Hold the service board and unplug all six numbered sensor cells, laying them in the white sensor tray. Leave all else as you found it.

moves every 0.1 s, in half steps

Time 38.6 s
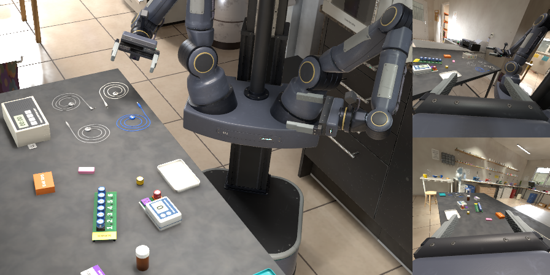C537 R457739663491507401404475507110e507671722 L570738608406507535533482593110e646690649

L499498503
R497502485503500501500 L482502495498498497500
R495504460508498497491 L459506484496492493487
R494506435512496497500 L432510473493488490500
R490508416517496496486 L413512466491484489474
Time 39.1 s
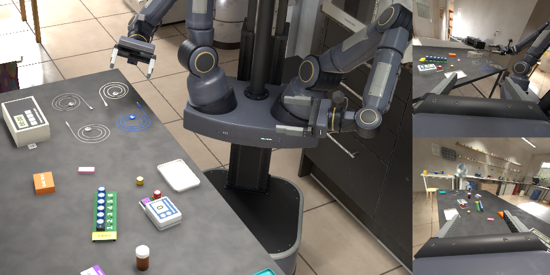C537 R455740653493514401403476503094e507671723 L559740603405513528526484595110e644690647

R490510404519496497500 L401514462489482486500
R489510402519496497491 L401514462490480485461
R490512399521496496500 L400514460489480486500
R490510399521496496490 L400516460489480486473
R491510401519496497500 L402514459490480485500
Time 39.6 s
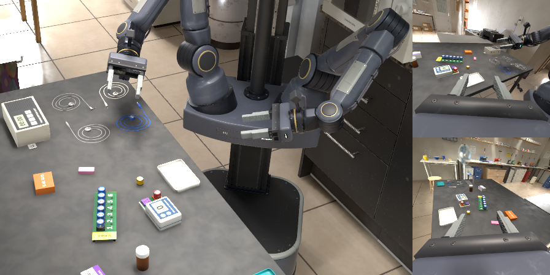C537 R452743625498533406402479494072e496672723 L533744593404527510508491599057e635690639

R490510399519496497491 L399514458489480483487
R491510401519496497500 L401514457487480484500
R489508402519496497490 L402514459489480486487
R491510401521496496500 L403514461489480486500
R491510401521496496490 L403516461489480486487
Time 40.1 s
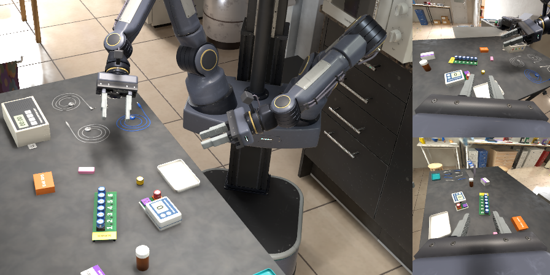C537 R450747598504550414402485486046e478675710 L506749581409540491491501600024e617691631

R489512402518496495500 L406518458489480486500
R490514399519494497491 L403522458487480484489
R491518401519494497500 L404526460487480484500
R490520404519496497497 L407528460489482486495
R491522406519496497500 L410532461489482486500
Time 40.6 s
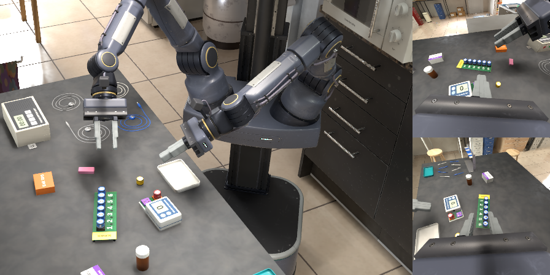C537 R446752571511565425403492479030e466682686 L480756570418550472475513596000e588694630

R492526407519496497500 L413536461489480486500
R493532409519496497500 L414542463489480486500
R492536407519496497500 L416548462489480486500
R493540412518496498500 L421552466489482486500
R493542419512498500500 L425556470491486489500
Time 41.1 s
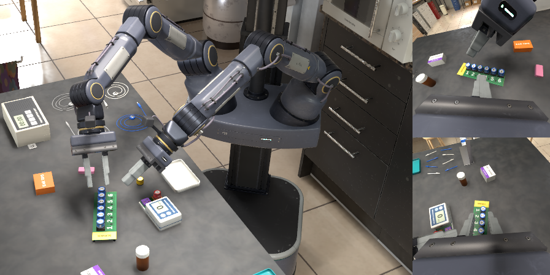C537 R444762546516577438403500474030e466699656 L457769560431557455463526589000e552709640

R495534437504498499500 L442548480494492494500
R498528453 L459540488
R498516475 L478524493
hold
hold
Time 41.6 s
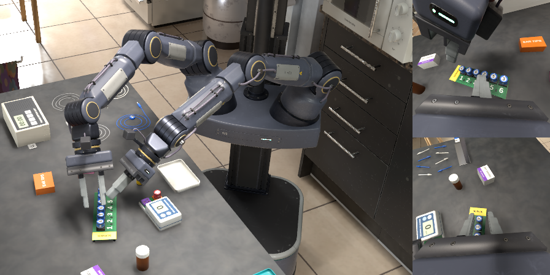C537 R443768537517578439404500474030e466712644 L449777557434557452461528588000e541725640

hold
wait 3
R504496502 L504496502
R504494502 L505496504
hold
hold
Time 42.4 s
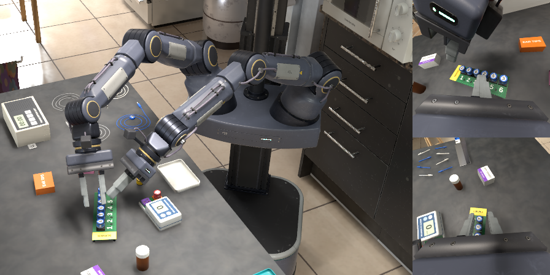C537 R443767537517578439404500474030e466712644 L449777557434557452461528588000e541724641

R503500501 L503500501
R506506501 L503512501
R507512500 L501526502
R511520498 L502528503
R512528497 L502522503
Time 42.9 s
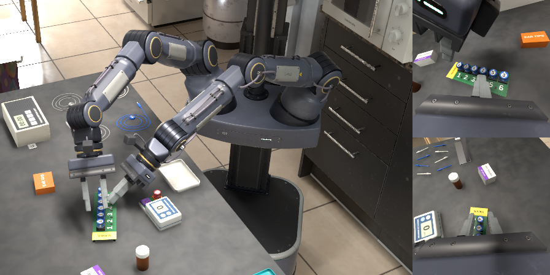C537 R444771537517578439404500474030e466713644 L449782557434557452461528588000e541727640

R512528497 L502522503
R509524499 L502520503
R507518500 L505516504
R506510501 L505520504
R506504501
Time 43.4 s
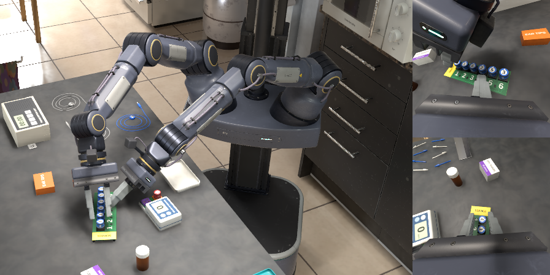C537 R446777536517578439404500474030e466714643 L449784557433556451460529587000e541728639

L505520504
hold
hold
R500512500 L505522504
R497522499
R499522498
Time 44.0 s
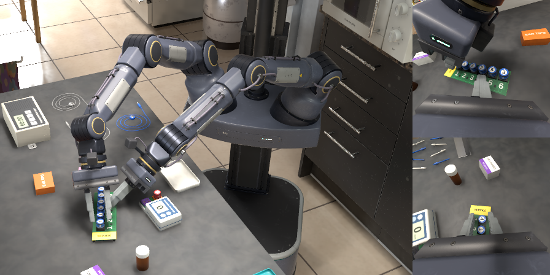C537 R446779536517578439404500474030e466716642 L449784557433555451460529587000e541728639

R502514499
hold
hold
R501498502
R501498502500500500470
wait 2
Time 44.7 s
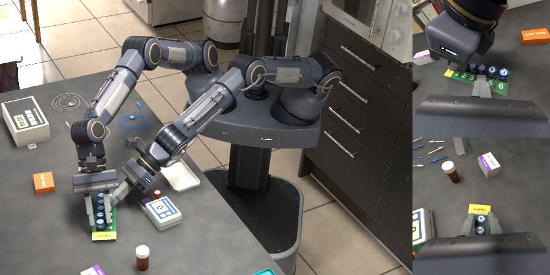C537 R446782536517578439404500474030e465717642 L449784557433555451460529587000e541728639

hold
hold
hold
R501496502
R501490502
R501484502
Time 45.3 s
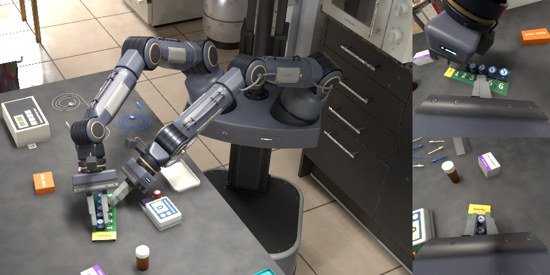C537 R446781536517578439404500474018e465717642 L449784557433555451460529587000e541728639

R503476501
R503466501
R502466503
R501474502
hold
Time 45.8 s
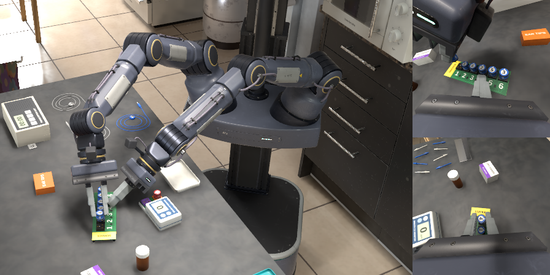C537 R446774536517578439404500474019e466714643 L449784557433555451460529587000e541728639

R501498502
hold
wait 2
L505508504
L508492505
L520468506
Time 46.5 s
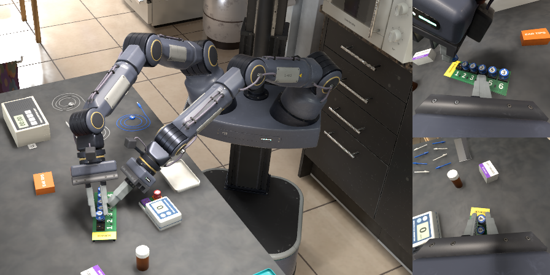C537 R446774536517578439404500474018e466714643 L449784557433557452461528588000e541727639

L539444501
L561442480500494500500
R505496504 L579454453500490500500
R518490517500502500500 L587464436500488500500
R536482534500504500500 L588468433500488500500
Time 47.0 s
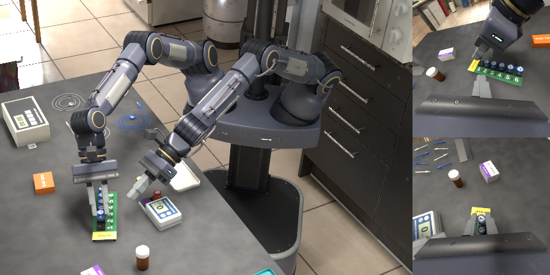C537 R447774537516578439403500474018e467711644 L465772549436557448455528585000e550713637

R555482552500508500500 L589470435500488500500
R567490566501510502500e523422557 L585470436500490500500
R575494575501512502500 L574476442500490500500
R577498574502512499500 L555482460500492500500
R576500572502510499500 L530488480
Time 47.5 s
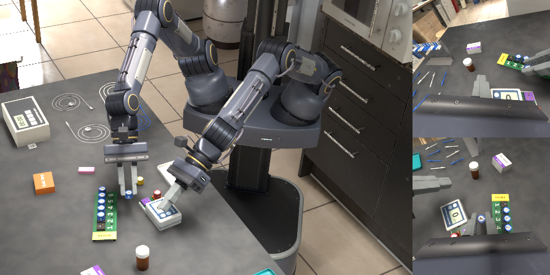C537 R464771554510577438401500484018e474691660 L485766533442557442448528581000e560710631

R575500575500510500500 L512494492
R575500575500512500500
R577502574502512499500
R575506571503512501500
R571514568501510502500e569470529
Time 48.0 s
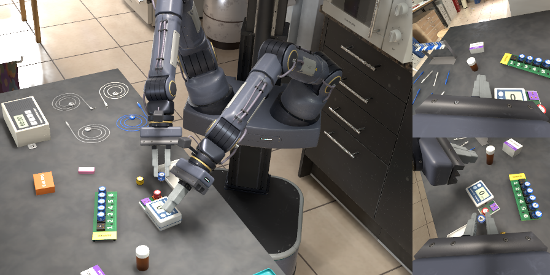C537 R484772574503578437400500495018e488678673 L486765532442557442448528580000e560710630

R558526556500506500500e555484512
R538538537500504500500
R520542520
R508536509
R502524503
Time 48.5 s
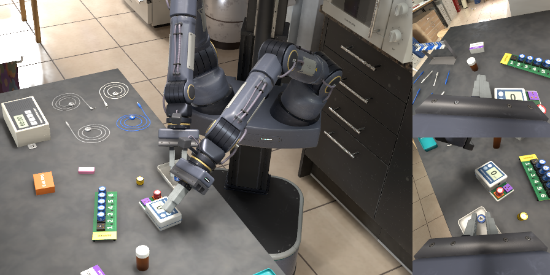C537 R493781582501577437400500498018e494677672 L486765532442557442447528580000e560710630

R501514502500500500510 L502498503
R503506501500500500508
R503500501
hold
hold
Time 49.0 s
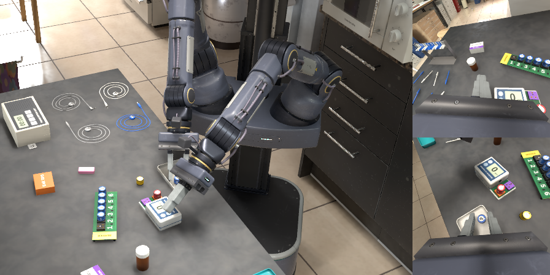C537 R493783582501578437400500498028e493678670 L486765532442557442447528580000e560710631

hold
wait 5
L499498503
hold
hold
hold
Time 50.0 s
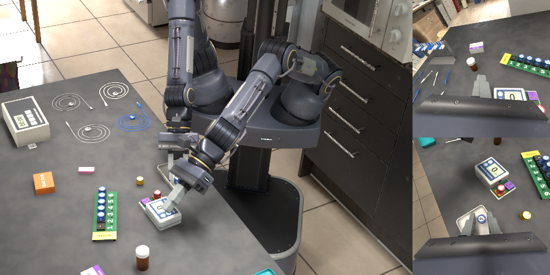C537 R493783582501578437400500498026e493678670 L486765532442557442447528580000e560710631

R501482502
R499466498
R483456485500496500500
R462458467500490500504
R440470451503486501500
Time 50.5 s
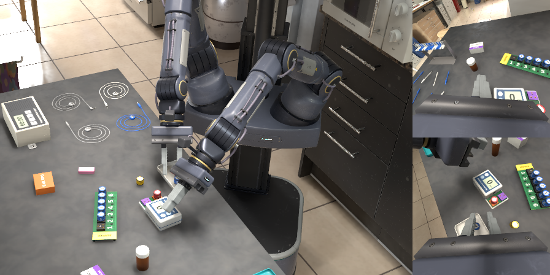C537 R487775577504578437400500493026e492677674 L486765532442557442447528580000e560710631

R429484441503482501500
R426494438500480500500
R426496438500480500500 L498498504
R426496438500480500500 L481504519
R425498436500480500500 L462510537498502501500
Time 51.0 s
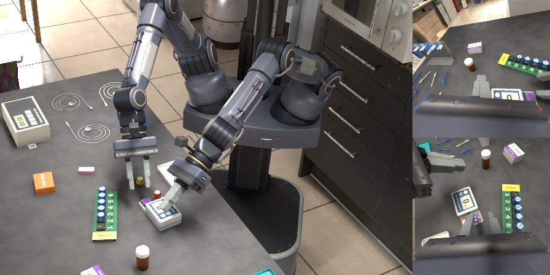C537 R467773560516579441403500475030e477687663 L483766535442557442448528580000e559710631

R426500438500482500500 L443516551497504502500
R426500438501482502500 L433520558496504505500
R430502440501484502500 L427522564498504504500
R439506447500488500500 L425522565498504504500
R457512463498494501500 L427520564498504504500
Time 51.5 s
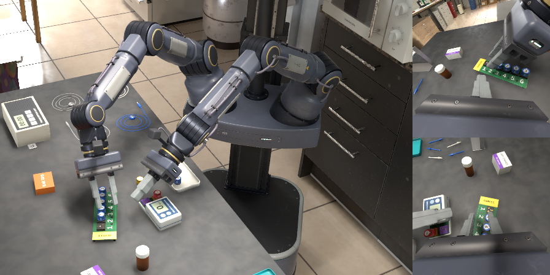C537 R448775544524580445408501461030e467707647 L464772550438554443450528582000e549712639

R475514480 L431524559497504502500
R490506492 L435532547
L446542530
L462542515
L481532500
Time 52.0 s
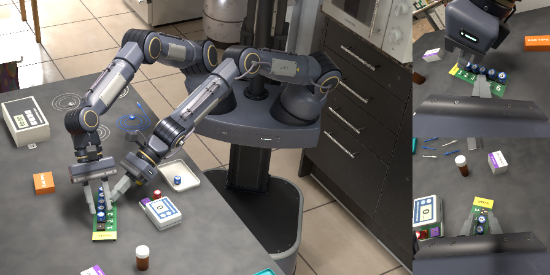C537 R446777543523580444408500461030e466712644 L449782559437553443451529582000e538724647

L495524496
L502518499
L504514502
R503498501 L505518504
hold
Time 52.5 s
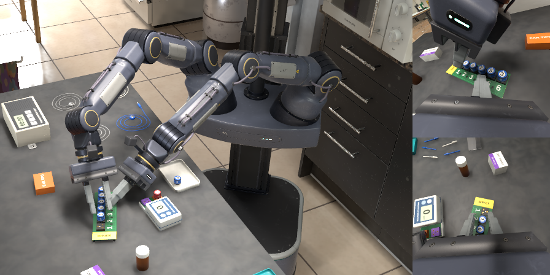C537 R446777542523580444408500461030e466712644 L449784558436551442450530581000e537727645

hold
L507518503
hold
R501500502
R500510500
R497520499
R498520501
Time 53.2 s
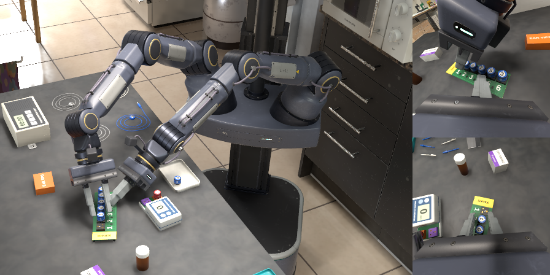C537 R445780542523580444408500461030e465714644 L449784558436550442450530581000e537727645

R501512502 L504518502
hold
hold
R500498500500500500470
hold
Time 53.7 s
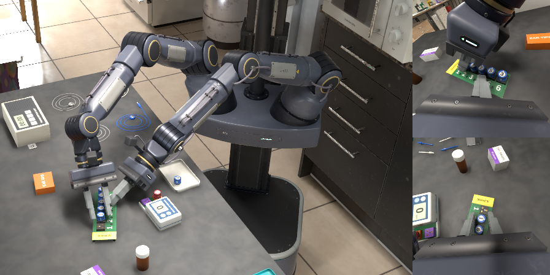C537 R445781542523580444408500461030e465715643 L449784558436551442450530582000e537727645

hold
hold
hold
hold
L507518503
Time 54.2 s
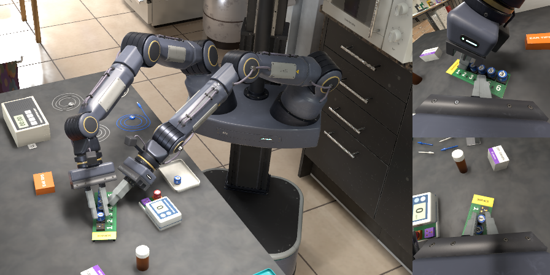C537 R445781542523580444408500461018e465715643 L448784558436551442450530582000e537727645

R501494502
R501488502
R501480502
R503472501
R503464501
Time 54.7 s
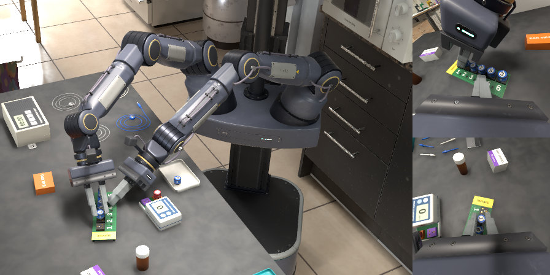C537 R445778542523580444408500461018e465713644 L448784558436551442450530582000e537727645

R502468503
R502478503
hold
hold
hold
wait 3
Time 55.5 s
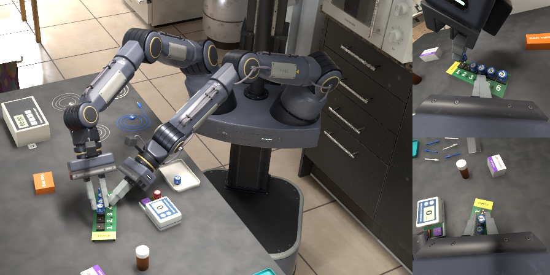C537 R445774542523580444408500461018e466712644 L448784558436550442450529582000e537727645

R501500502
hold
hold
hold
L507506503
L508492502
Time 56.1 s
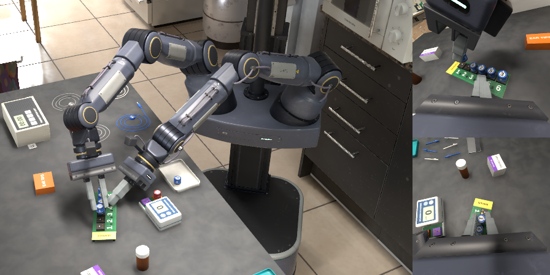C537 R445774542523580444408500461018e466712644 L449784558436551443450529582000e537727645

L520468506
L537446502
R504496502 L557446482500496500500
R507496503 L576460455500492500500
R521490515500502500500 L585470440500490500500
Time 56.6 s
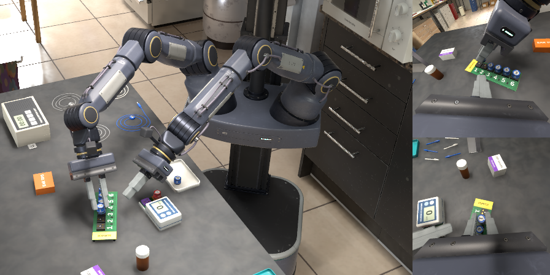C537 R446774543523580444408500461018e466712644 L462773552439552441447529580000e544714644

R544482531500506500500 L587474436500488500500
R567482547500512500500 L587476436500488500500
R581490559500516500500 L586476434500488500500
R586496563500518500500 L585478436500490500500
R590498565500518500500 L583478437500490500500
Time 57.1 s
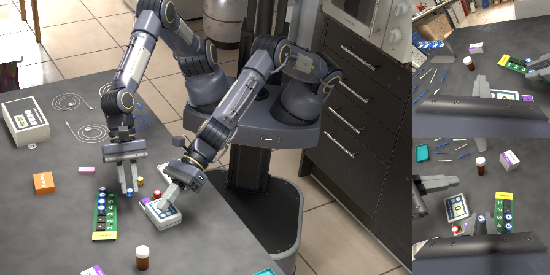C537 R465771556516579441403500474018e475692658 L485767534445552435439529574000e556709635

R590500565503518501500 L569480448500490500500
R591500567503518501500 L555484460500492500500
R589500564500516500500 L530488480
R589500564500518500500 L513496494
R592504564502518499500 L501498502
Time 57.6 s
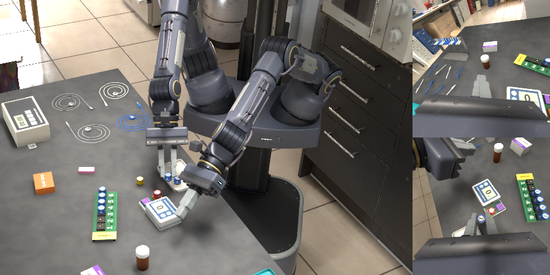C537 R489772574506579439400500491018e490679671 L494765527448552432436529571000e561708631

R588512562502516499500e594476527
R570528550501512502500e581490511
R551538534501506502500e551500493
R525540517e515508479
R509536506
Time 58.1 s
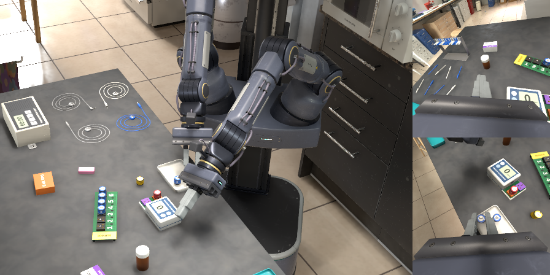C537 R503780583501580440400500498018e506676673 L494765527448552432436529571000e560708631

R502526503
R501514502500500500510
R501504502500500500508
hold
hold
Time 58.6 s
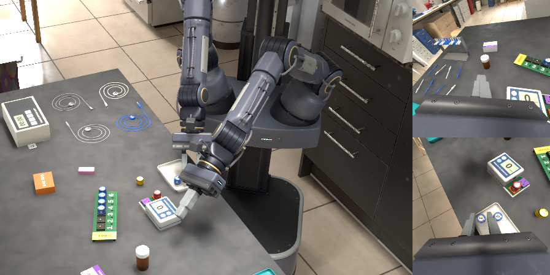C537 R503783583501580440400500498026e504677670 L494765527448552432436529571000e560708631

hold
hold
R501484502
R497466499
R477456486498496501500
R453456471498490501504
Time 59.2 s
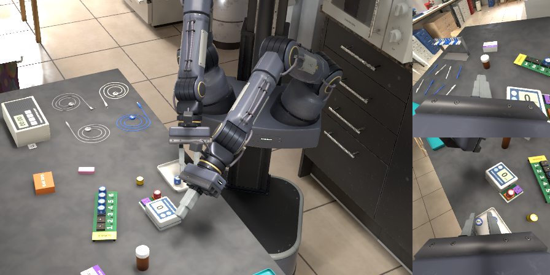C537 R499776581502579439400500496026e505676673 L494765527448552432436529571000e560708631

R429470458499486498500
R415484450499482498500 L498500504
R409492447497480499500 L481504522500508500500
R409496447497480499500 L461510542500520500500
R411498448497480499500 L448516555500528500500
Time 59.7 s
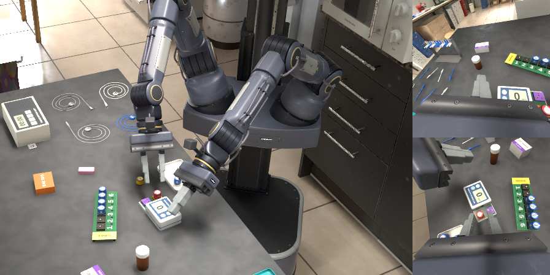C537 R476774567514579440402500479030e484682667 L488767533442552438444529577000e562708631

R410498446497480499500 L439520564502532499500
R411498448497480499500 L437518567502532499500
R409498447497480499500 L433518570502534499500
R415502450497484499500 L434520571502534499500
R426508455498488501500 L437520567500534500500
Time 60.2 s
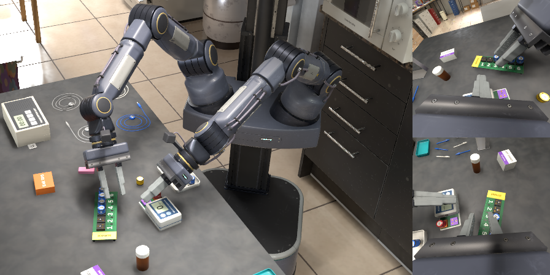C537 R451774552524578442408501462030e470698654 L470773551427554459470529591000e565710627

R449512469498494501500 L436522563500532500500e491536482
R471514481 L433526555502526499500e474546489
R487508492 L433532532502516499500e453562497
R497502499 L435538506e442576507
L451532494
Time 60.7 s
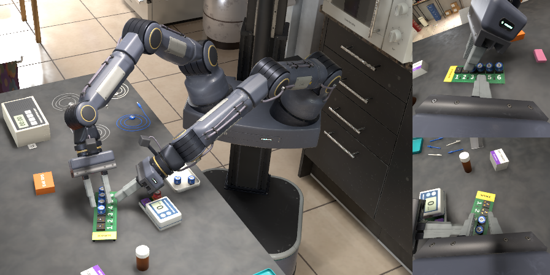C537 R445777549525578442408500460030e466706649 L452782559422555471485528595000e556724626

L468522495
L488516496
L500518500
L506518501
L506522501500500500500
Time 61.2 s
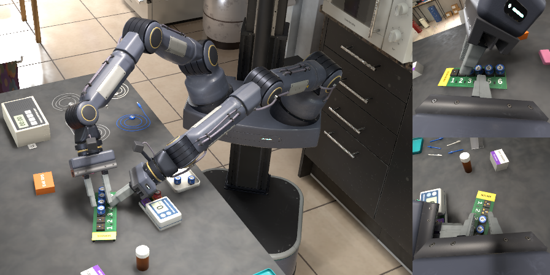C537 R445777549525578442408500460030e466706649 L449784558421553471485529595000e551731626

hold
hold
hold
hold
R500510500
R499520498
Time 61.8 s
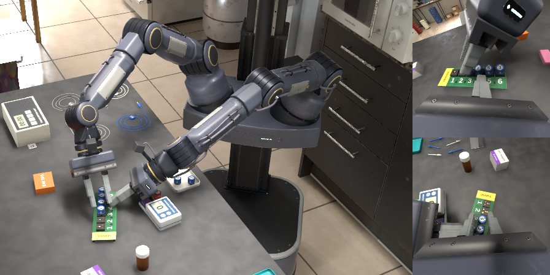C537 R445778549525578442408500461030e466707648 L449784558420553471485529595000e552732625

R499520498
R502512499
R503506501
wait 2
R501498502500500500470
hold
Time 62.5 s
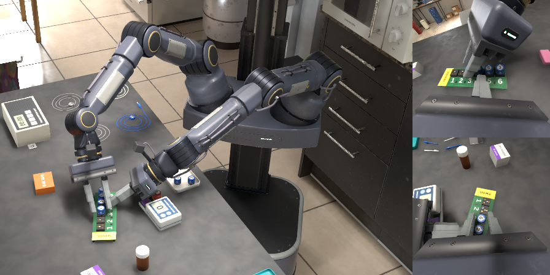C537 R445782549525578442408500461030e465709647 L449784558420553471485529595000e552732625

hold
R502498499
hold
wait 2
R501494502 L505522504
R501488502
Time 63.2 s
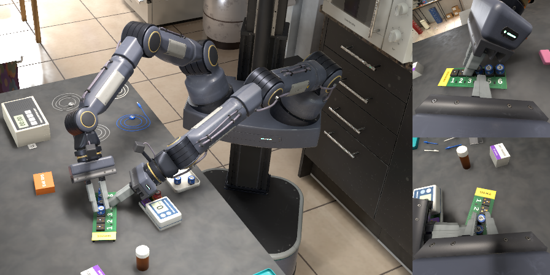C537 R445782548525578442408500461018e465709647 L449784558420552471485529594000e552732625

R501480502
R503472501
R503466501
R501468502
R501478502
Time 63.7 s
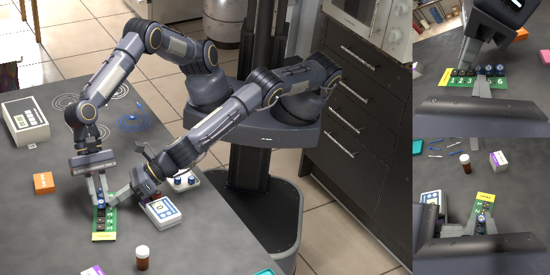C537 R445775548525578442408500461018e466706649 L449784558420552471484529594000e552732625

R500492500
hold
hold
L505508504
L507492503
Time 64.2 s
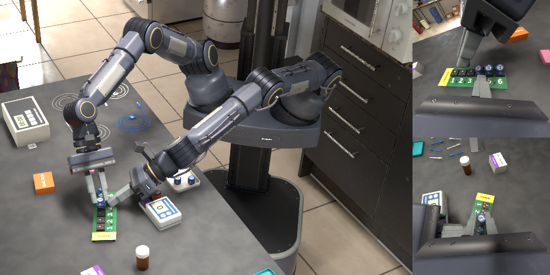C537 R445774548525578442408500461018e466706649 L449784558420553471485529594000e552731625

L515470505
R506494506 L527446504499498498500
R518488517498502501500 L544436491500494500500
R534482530498506501500 L560438475500492500500
R551484546500512500500 L572448460500492500500
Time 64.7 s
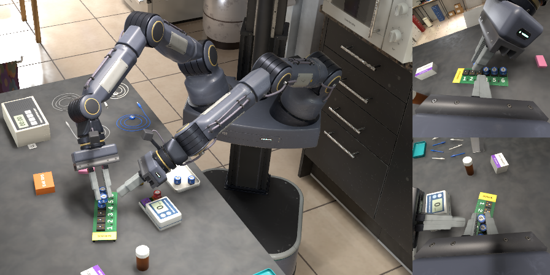C537 R448772551524577441407500462018e468701652 L457772556422554468482529594000e558719626

R564490558502516499500 L572458453500494500500
R569494565500518500500 L561472458502494499500
R570498567501518502500 L546478468500494500500
R572498567503518501500 L528486484
R572500567502518499500
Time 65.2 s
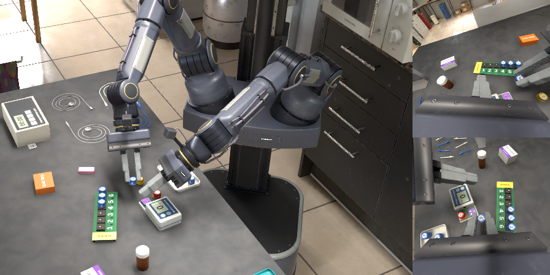C537 R466771568514577438402500478018e478684668 L471765546424554464477528593000e566713624

R572500567500518500500
R571502566500518500500
R571506566500518500500
R565514563503518501500
R554528551503512501500
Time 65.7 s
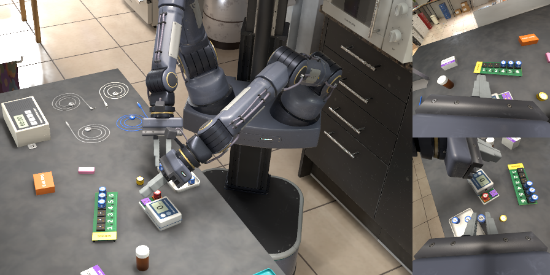C537 R484773585503577437400500495018e490675681 L471765546424554464477528593000e566713624

R538538533500506500500
R518542517
R506536506
R502524503
R502512503500500500510
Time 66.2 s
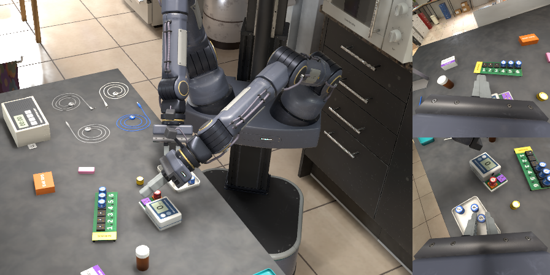C537 R489783590501577437400500498018e488676677 L471765546424554464477529593000e566713624

R503504501500500500509
hold
hold
hold
hold
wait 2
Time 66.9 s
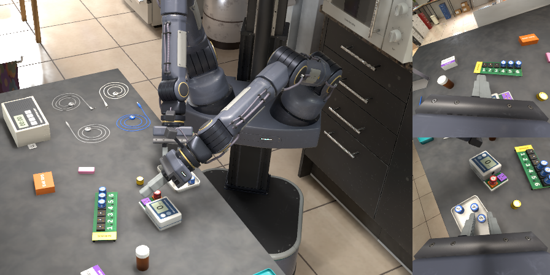C537 R489783590501577437400500498027e487677676 L471765546424554464477529593000e566713624

R501482502
R497466499
R479456483500496500500
R455456465501490502503
R436470449503486501500
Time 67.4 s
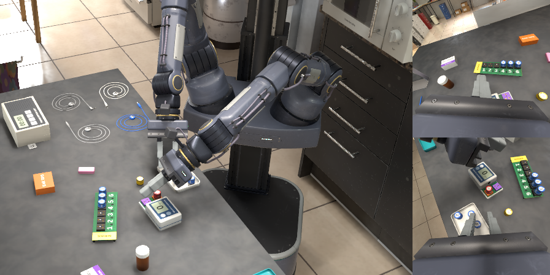C537 R484775586503578437400500495027e489675679 L471765546424554464477529593000e566713624

R421484437503482501500
R417494435503480501500
R416496433501480502500 L501500504
R418498436501482502500 L491508523504498502500
R418500436503482501500e451560439 L478518543506496506500
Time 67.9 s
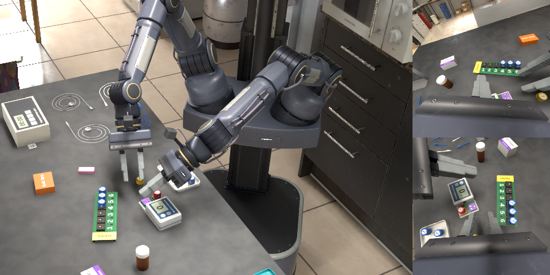C537 R462774568514580441403500477030e477686666 L470766547424554464476527593000e566713624

R422504439500484500500e454566440 L467528562507492507500
R428508444500488500500e463566443 L462534570508490509500
R451510461500492500500 L456536572509490511500
R470514476 L454540561509492511500
R489508490 L448544534507494507500
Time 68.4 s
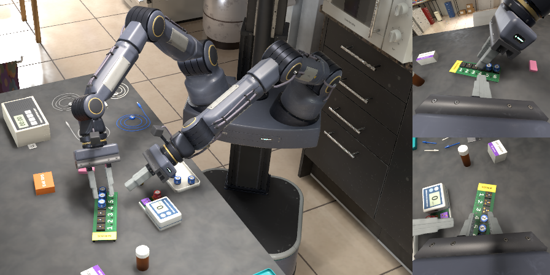C537 R445777555520580444406501467030e467700653 L459775564422550462467518593000e562712627

L446544504505496504500
L454532492
L472520490
R503496501 L488516493
L499516498
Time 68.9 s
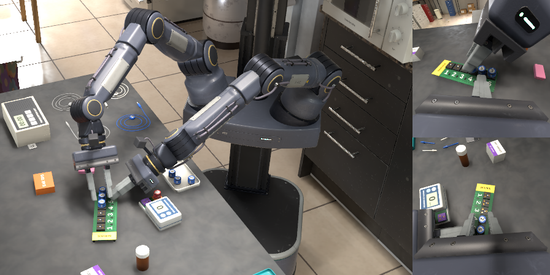C537 R445777555520580444405500468030e467701653 L448784564422550462465515592000e552723629

L504514502
L506520501
hold
hold
R499512498
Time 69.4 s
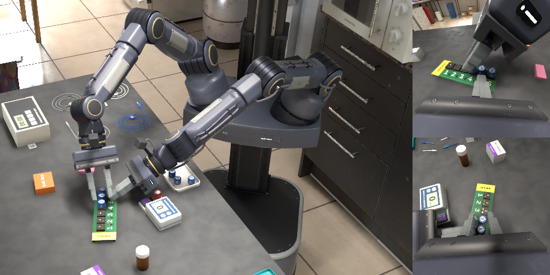C537 R445777555520580444405500468030e467701653 L448784563421548462464515592000e553724628

R497522499
R500522500 L505520504
R503512501
R503506501
hold
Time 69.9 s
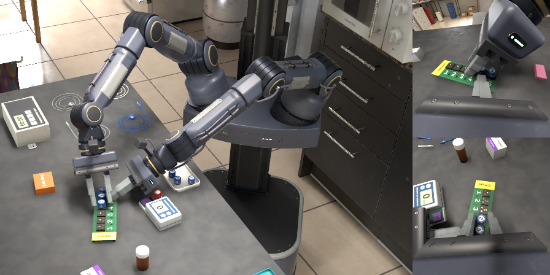C537 R445782554520580444405500468030e466703651 L448784563421548462464515592000e553724628

hold
R501498502500500500470
hold
hold
hold
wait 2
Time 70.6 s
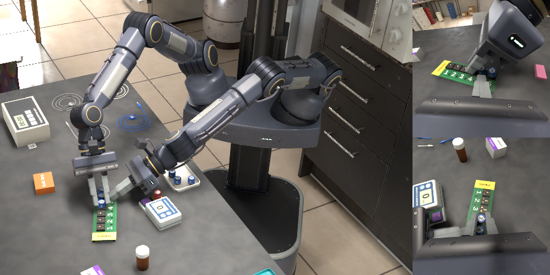C537 R444782554520580444405500468018e466703651 L448784563421548461464515592000e553724628

R501496502
R501492502
R501486502
R503478501
R503472501498500501500 L507520503
R501468502
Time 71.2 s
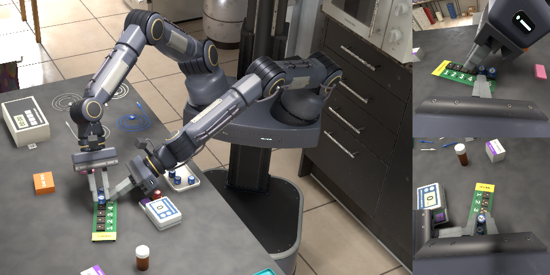C537 R444778555519580443405500468018e467702652 L448784563421548462464515592000e553724628

R501470502
R502478499
L505520504
hold
R501500502
L505518504
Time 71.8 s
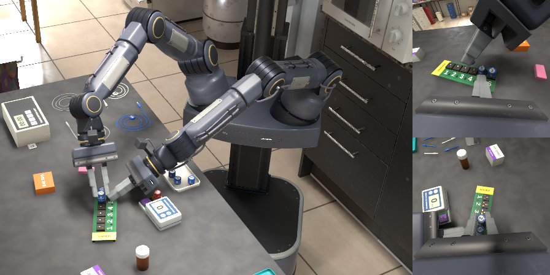C537 R444774554519580443405500467018e468700653 L448784563421548462464515592000e553724628

L505506504
L507492503
L518464505
L533438503500498500500
L555434481500494500500
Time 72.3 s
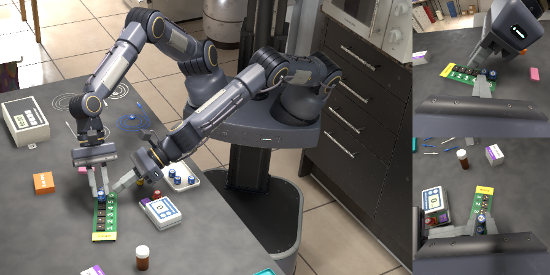C537 R444774554520580443405500467018e468700653 L453776563422549461464515592000e555717630

R505496504 L571444459500492500500
R520492513500502500500 L582452442500490500500
R541484526500506500500 L581464438500490500500
R563484542500510500500 L572472446500492500500
R577490552500512500500 L557478458500494500500
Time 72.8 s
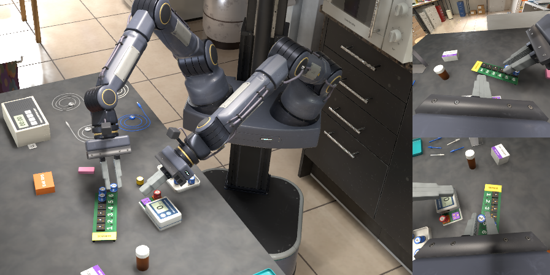C537 R454772561517580442404500473018e472693659 L472766548426549455456515589000e567708627

R585494557500514500500 L532486477
R586496559501516502500 L512494492500498500500
R585498557503514501500
R586500556502514499500
R586500556500514500500
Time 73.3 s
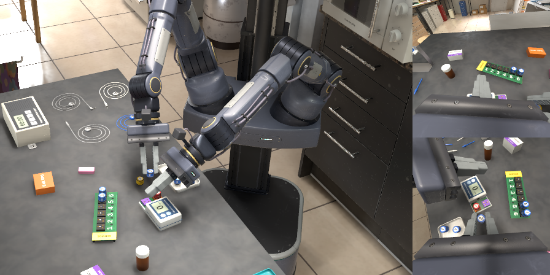C537 R477772576508580441401500487018e484679672 L475765546426550454455515588000e568707627

R585500557500514500500
R586506559500514500500
R584514555500514500500
R566526543501510502500
R545538528
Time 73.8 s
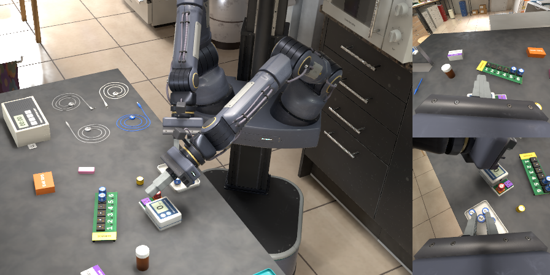C537 R497776589501580440400499498018e500673680 L475765546426550454455515588000e568707627

R524540515502502499500
R507536507
R501524502
R501514502500500500510
R501504502498500501508
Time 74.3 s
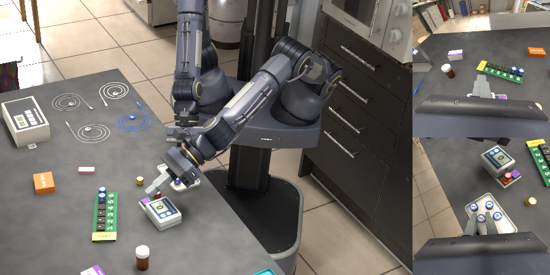C537 R499783590501580441400500499018e499675675 L475765546426550454455515588000e568707627

hold
hold
hold
hold
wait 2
R503484501
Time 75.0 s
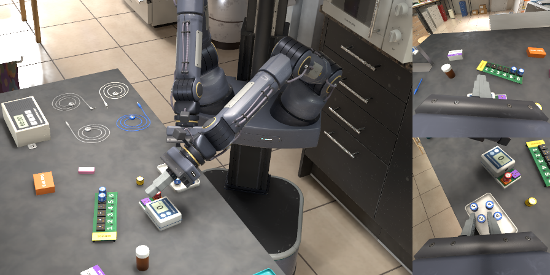C537 R499783590501580440400500498026e499675675 L475765546426550454455515588000e568707627

R499468498500498500500
R479456490500496500500e501494521
R454458477500494500504
R434468464497492499500
R420484457497490499500
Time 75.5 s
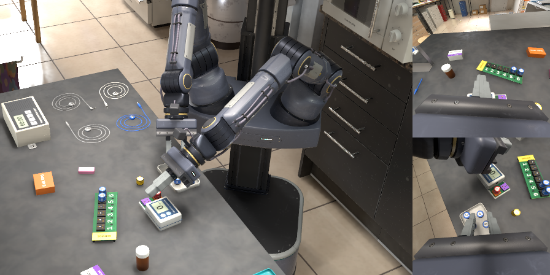C537 R490774585504580440400500494031e495675678 L475765546426550454455515588000e568707627

R412492452497488499500
R412496452497486499500 L497500502499500498500
R413496454497486499500 L476512506497504495500
R413496454497488499500 L450528511493510493500
R412498452497488499500 L430542514489514490500
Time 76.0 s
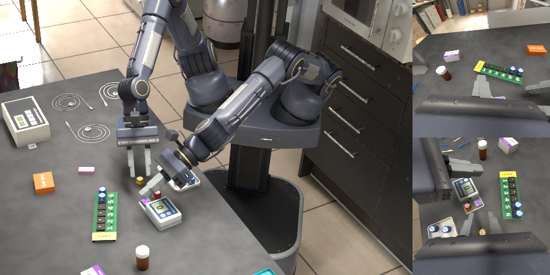C537 R466773572511579439402501482030e479682670 L469768547426551455459518589000e563711627

R413500454496488501500 L422548515488514489500
R420504457496490501500 L422552522491512489500
R431508464498492501500 L433552525492510491500
R455512475 L455540519
R474514486 L475528516
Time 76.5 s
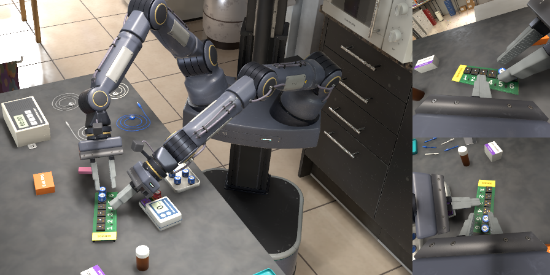C537 R446775562516578439403500474030e469694659 L451781552427554459470528591000e547730630

R490508495 L492520510498500501500
L499518506
L504516502
L504518502
L505520504
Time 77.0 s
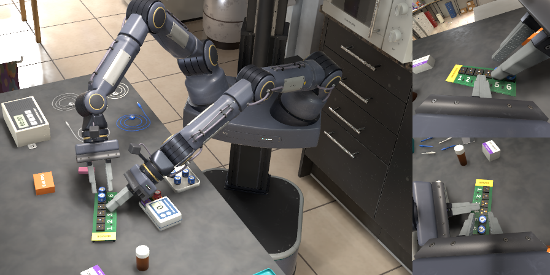C537 R444777561516578439403500474030e468695658 L449784553426552458469529590000e546732630

hold
hold
R500510500
R497520499
R499520498
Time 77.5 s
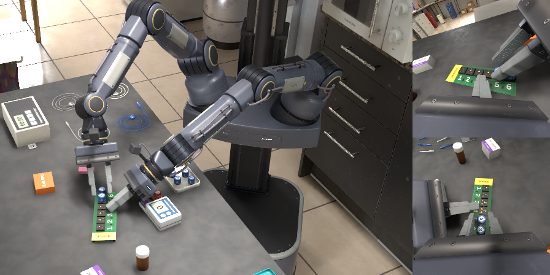C537 R444779561516578439403500474030e467697657 L449784553426552458469530590000e547732630

R500514500
R503506501
hold
hold
R501498502500500500470
hold
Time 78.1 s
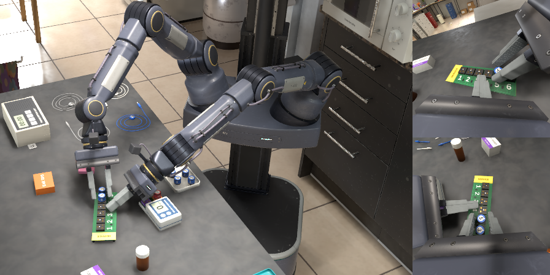C537 R444782561516578439403500474030e467698657 L449784553426552458469530590000e547732630

hold
hold
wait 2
R501496502
R501492502
R501486502
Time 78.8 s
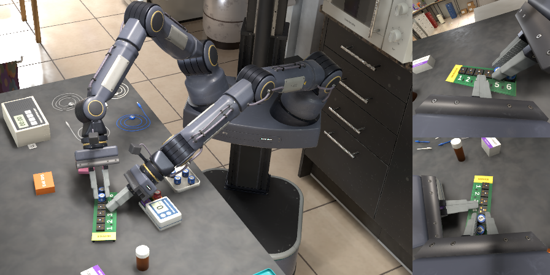C537 R444782561516578439403500474018e467698657 L449784553426552458469530590000e547732630

R501478502
R501472502
R501470502
R503470501
R503478501
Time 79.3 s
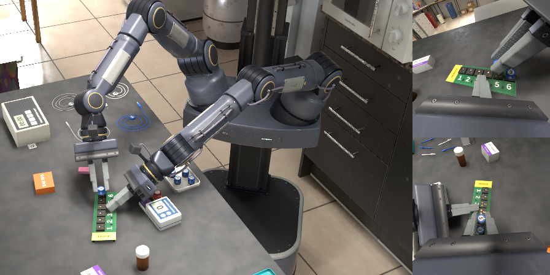C537 R444775561516577439403500474018e468695658 L449784553426552458469530590000e547732630

hold
hold
hold
R503490527500502500500
R504482557500504500500
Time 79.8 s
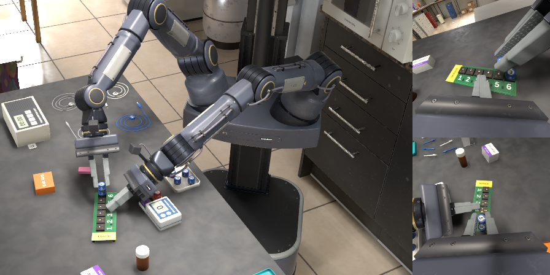C537 R444773564516577439403500475018e469693660 L448784553426552458469529590000e547732630

R503482586500508500500
R504492602500510500500 L505516504
R511496609500510500500 L507506503
R524498606502510499500 L505496504502502496500
R549498594502512499500 L503486508502508496500
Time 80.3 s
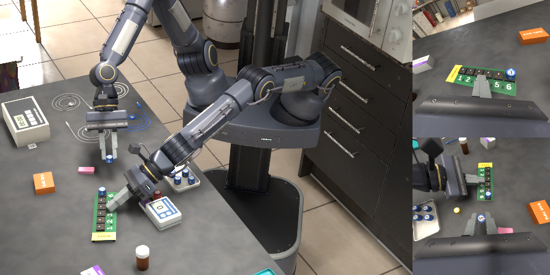C537 R447771592510577437401500485018e471681682 L448784553426553459471529591000e547732630

R577498574500512500500 L499482513502512499500
R596498540501510502500 L500492512500514500500
R606500512503510501500 L499508510500512500500
R611506495502510499500 L501516504500508500500
R609512491500510500500 L502516503
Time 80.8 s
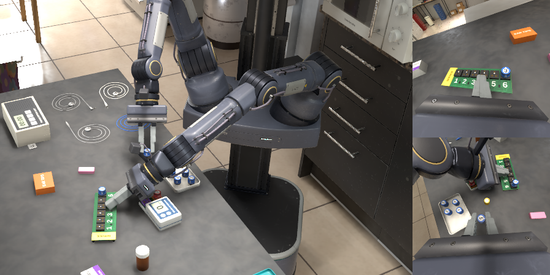C537 R474773598503578437400500495018e480675693 L448784555422554467480529594000e548734628

R588526493500508500500 L504516502
R563538495 L505518504
R534542497
R512534500 L505518504
R503524501
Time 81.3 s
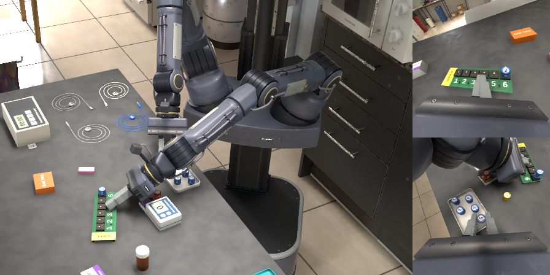C537 R485782597501578437400500498018e484675684 L448784555422552466480529593000e549734627

R501514502500500500510
R503506501500500500508
R503500501
hold
hold
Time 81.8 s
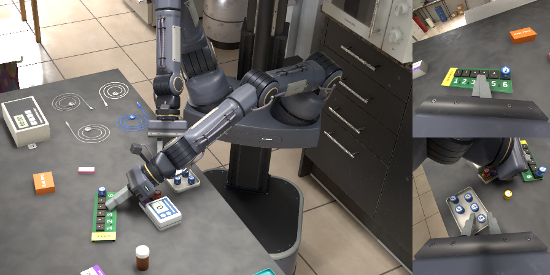C537 R485783597501578437400500498026e483676682 L448784555422552466480529593000e549734627

hold
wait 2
R500482500 L513490508
R497466499 L518470510
R483450499 L506478506
R458444498500500500504 L493510500500500500500
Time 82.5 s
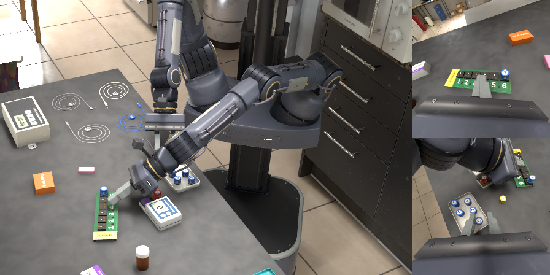C537 R482776596501578437400500498026e486674687 L449782556422554467480529594000e550729628

R428456492503500501500e479500523 L492526498
R410476490 L499518498
R399490487503500501500 L503514501
R399496484504500499500 L504518502
R402500471
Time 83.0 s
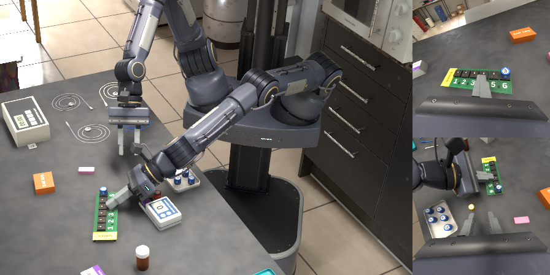C537 R456771592502580440400500498030e478676688 L448784556422552466480529593000e549733627

R414500456503500501500 L504518502
R436500434504500502500
R460500416
R482508409503500501500
R494518418
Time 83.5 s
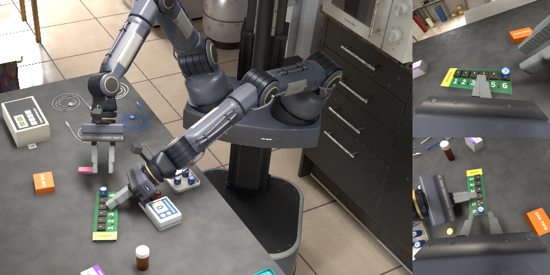C537 R443773572502582442400500497030e474685669 L448784555421552467480529593000e549733627

R500524445
R501526476
R503514493
hold
R501498502
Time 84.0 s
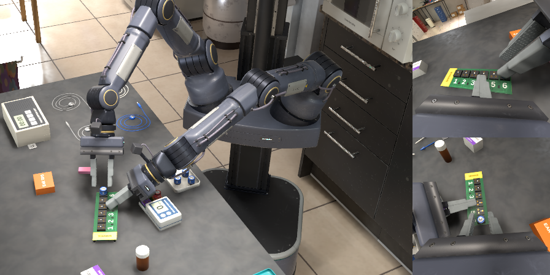C537 R443777567502581442400500497030e474690661 L448784555421552467480529593000e549733627

hold
R501500502
R504510502
R506520501500502500500
R506520501
R503514501
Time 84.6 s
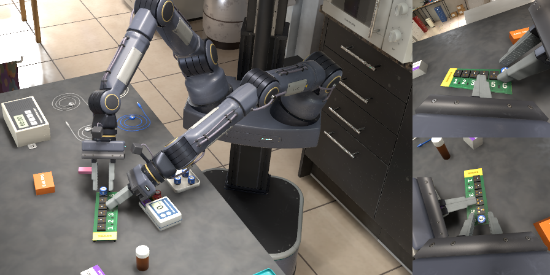C537 R444781567501581442400500498030e473691660 L448784555421552467480529593000e549733627

R503508501
hold
hold
R501498502500500500470
hold
hold
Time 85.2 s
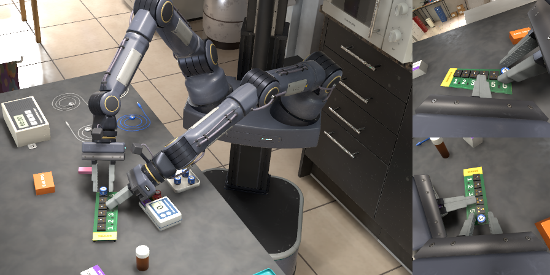C537 R444782567501581442400500498029e473691660 L448784555421552467480529593000e549733627

hold
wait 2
R503496501
R503492501
R503486501
R503478501
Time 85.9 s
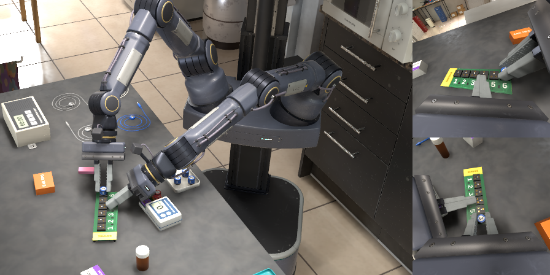C537 R444781567501582442400500498018e473691660 L448784555421552467480529593000e549733627

R503472501
R501472502
R500470500
R501476502
hold
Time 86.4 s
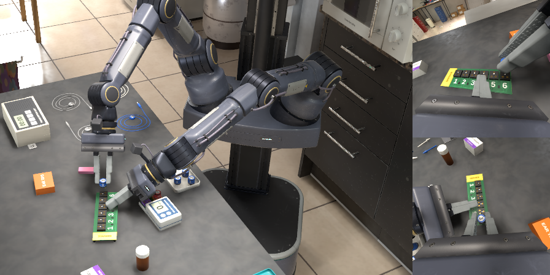C537 R444774567501581442400500498018e475689662 L448784555421552467480529593000e549734627

hold
hold
L505506504
L508492505502500496540
L517468508501500497540
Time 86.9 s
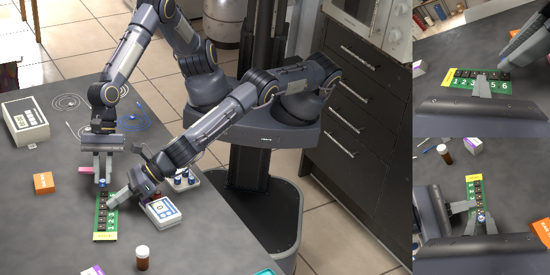C537 R444775567501582442400500498018e475689662 L449784556422554467480528594000e549733627

R507494503 L533444510500498500540
R524488515 L552426507500496500540
R546482527 L568422501500496500540
R571484542 L574422497500494500533
R587490553 L575428494500494500500
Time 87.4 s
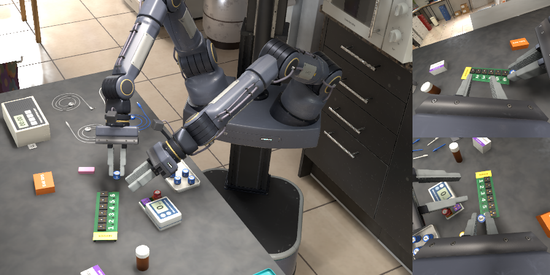C537 R455772574501581442400500498018e479683668 L464764556423553464476529593045e561711629

R595496558 L564438496500496500500
R595498558 L548454497502496499500
R594500556 L527476497
R596500557 L508490502
R596506557
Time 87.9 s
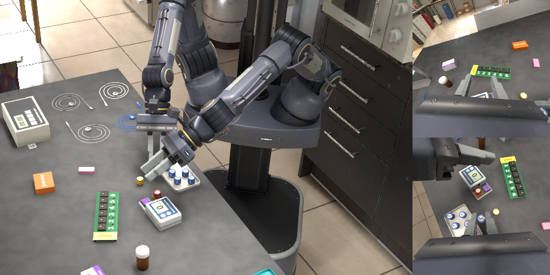C537 R481772589501581442400500498018e490675682 L472756555425554462474528592045e568701632

R591512555
R573526543e543492508
R553538530e530500488
R527542516
R507536507
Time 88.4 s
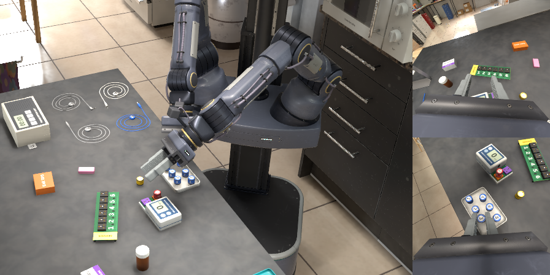C537 R495781597501582442400500499018e498673683 L472756555425554462474528592045e568701632

R502524503
R501514502500498500510
R503504501500500500509
hold
hold
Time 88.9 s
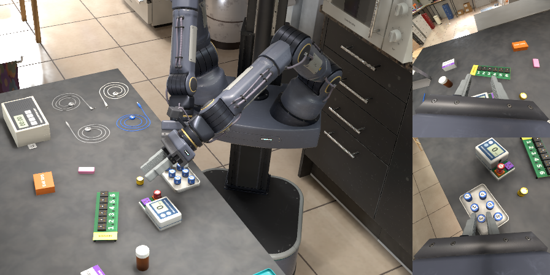C537 R495784597501582442400500499027e496674680 L472756555425554462474528592045e568701632

hold
hold
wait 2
R501484502
R501466502500500500518
R497448502
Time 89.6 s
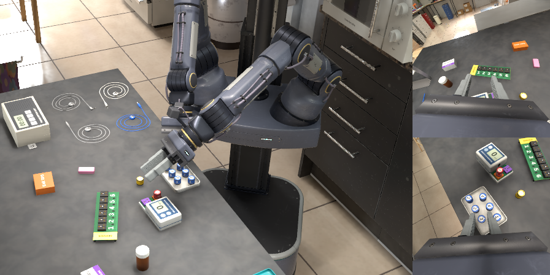C537 R495779597501582442400501498028e498673683 L472756555425554462474528592045e568701632

R489438505
R473430506
R458432508
R446448512
R442462514
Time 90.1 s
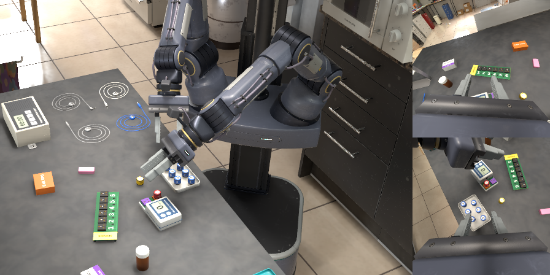C537 R484763599501582442400501498045e497670696 L472756555425554462474528592045e568701632

R450472511
R467480507
R483488504
hold
hold
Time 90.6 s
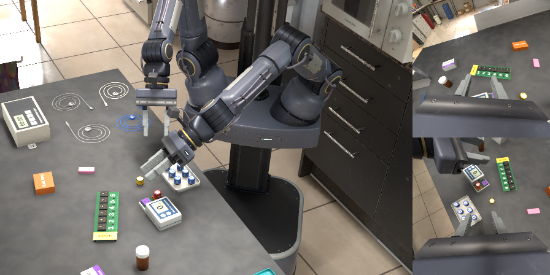C537 R477760601501582442400501498045e492671700 L472756555425554462474528592045e568701632

hold
hold
hold
hold
hold
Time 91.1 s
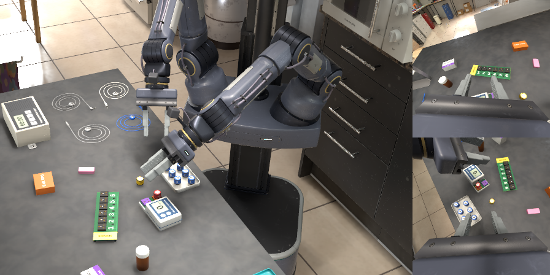C537 R477760600501582442400500499045e492671700 L472756555425554462474528592045e568701632

hold
hold
hold
hold
hold
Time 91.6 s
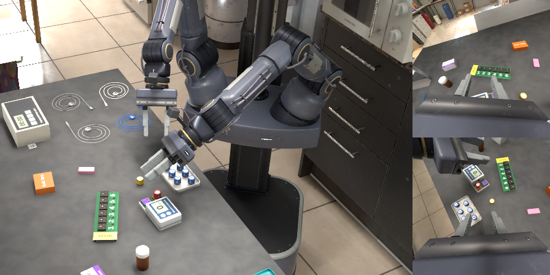C537 R477760600501582442400500499045e492671700 L472756555425554462474528592045e568701632

done
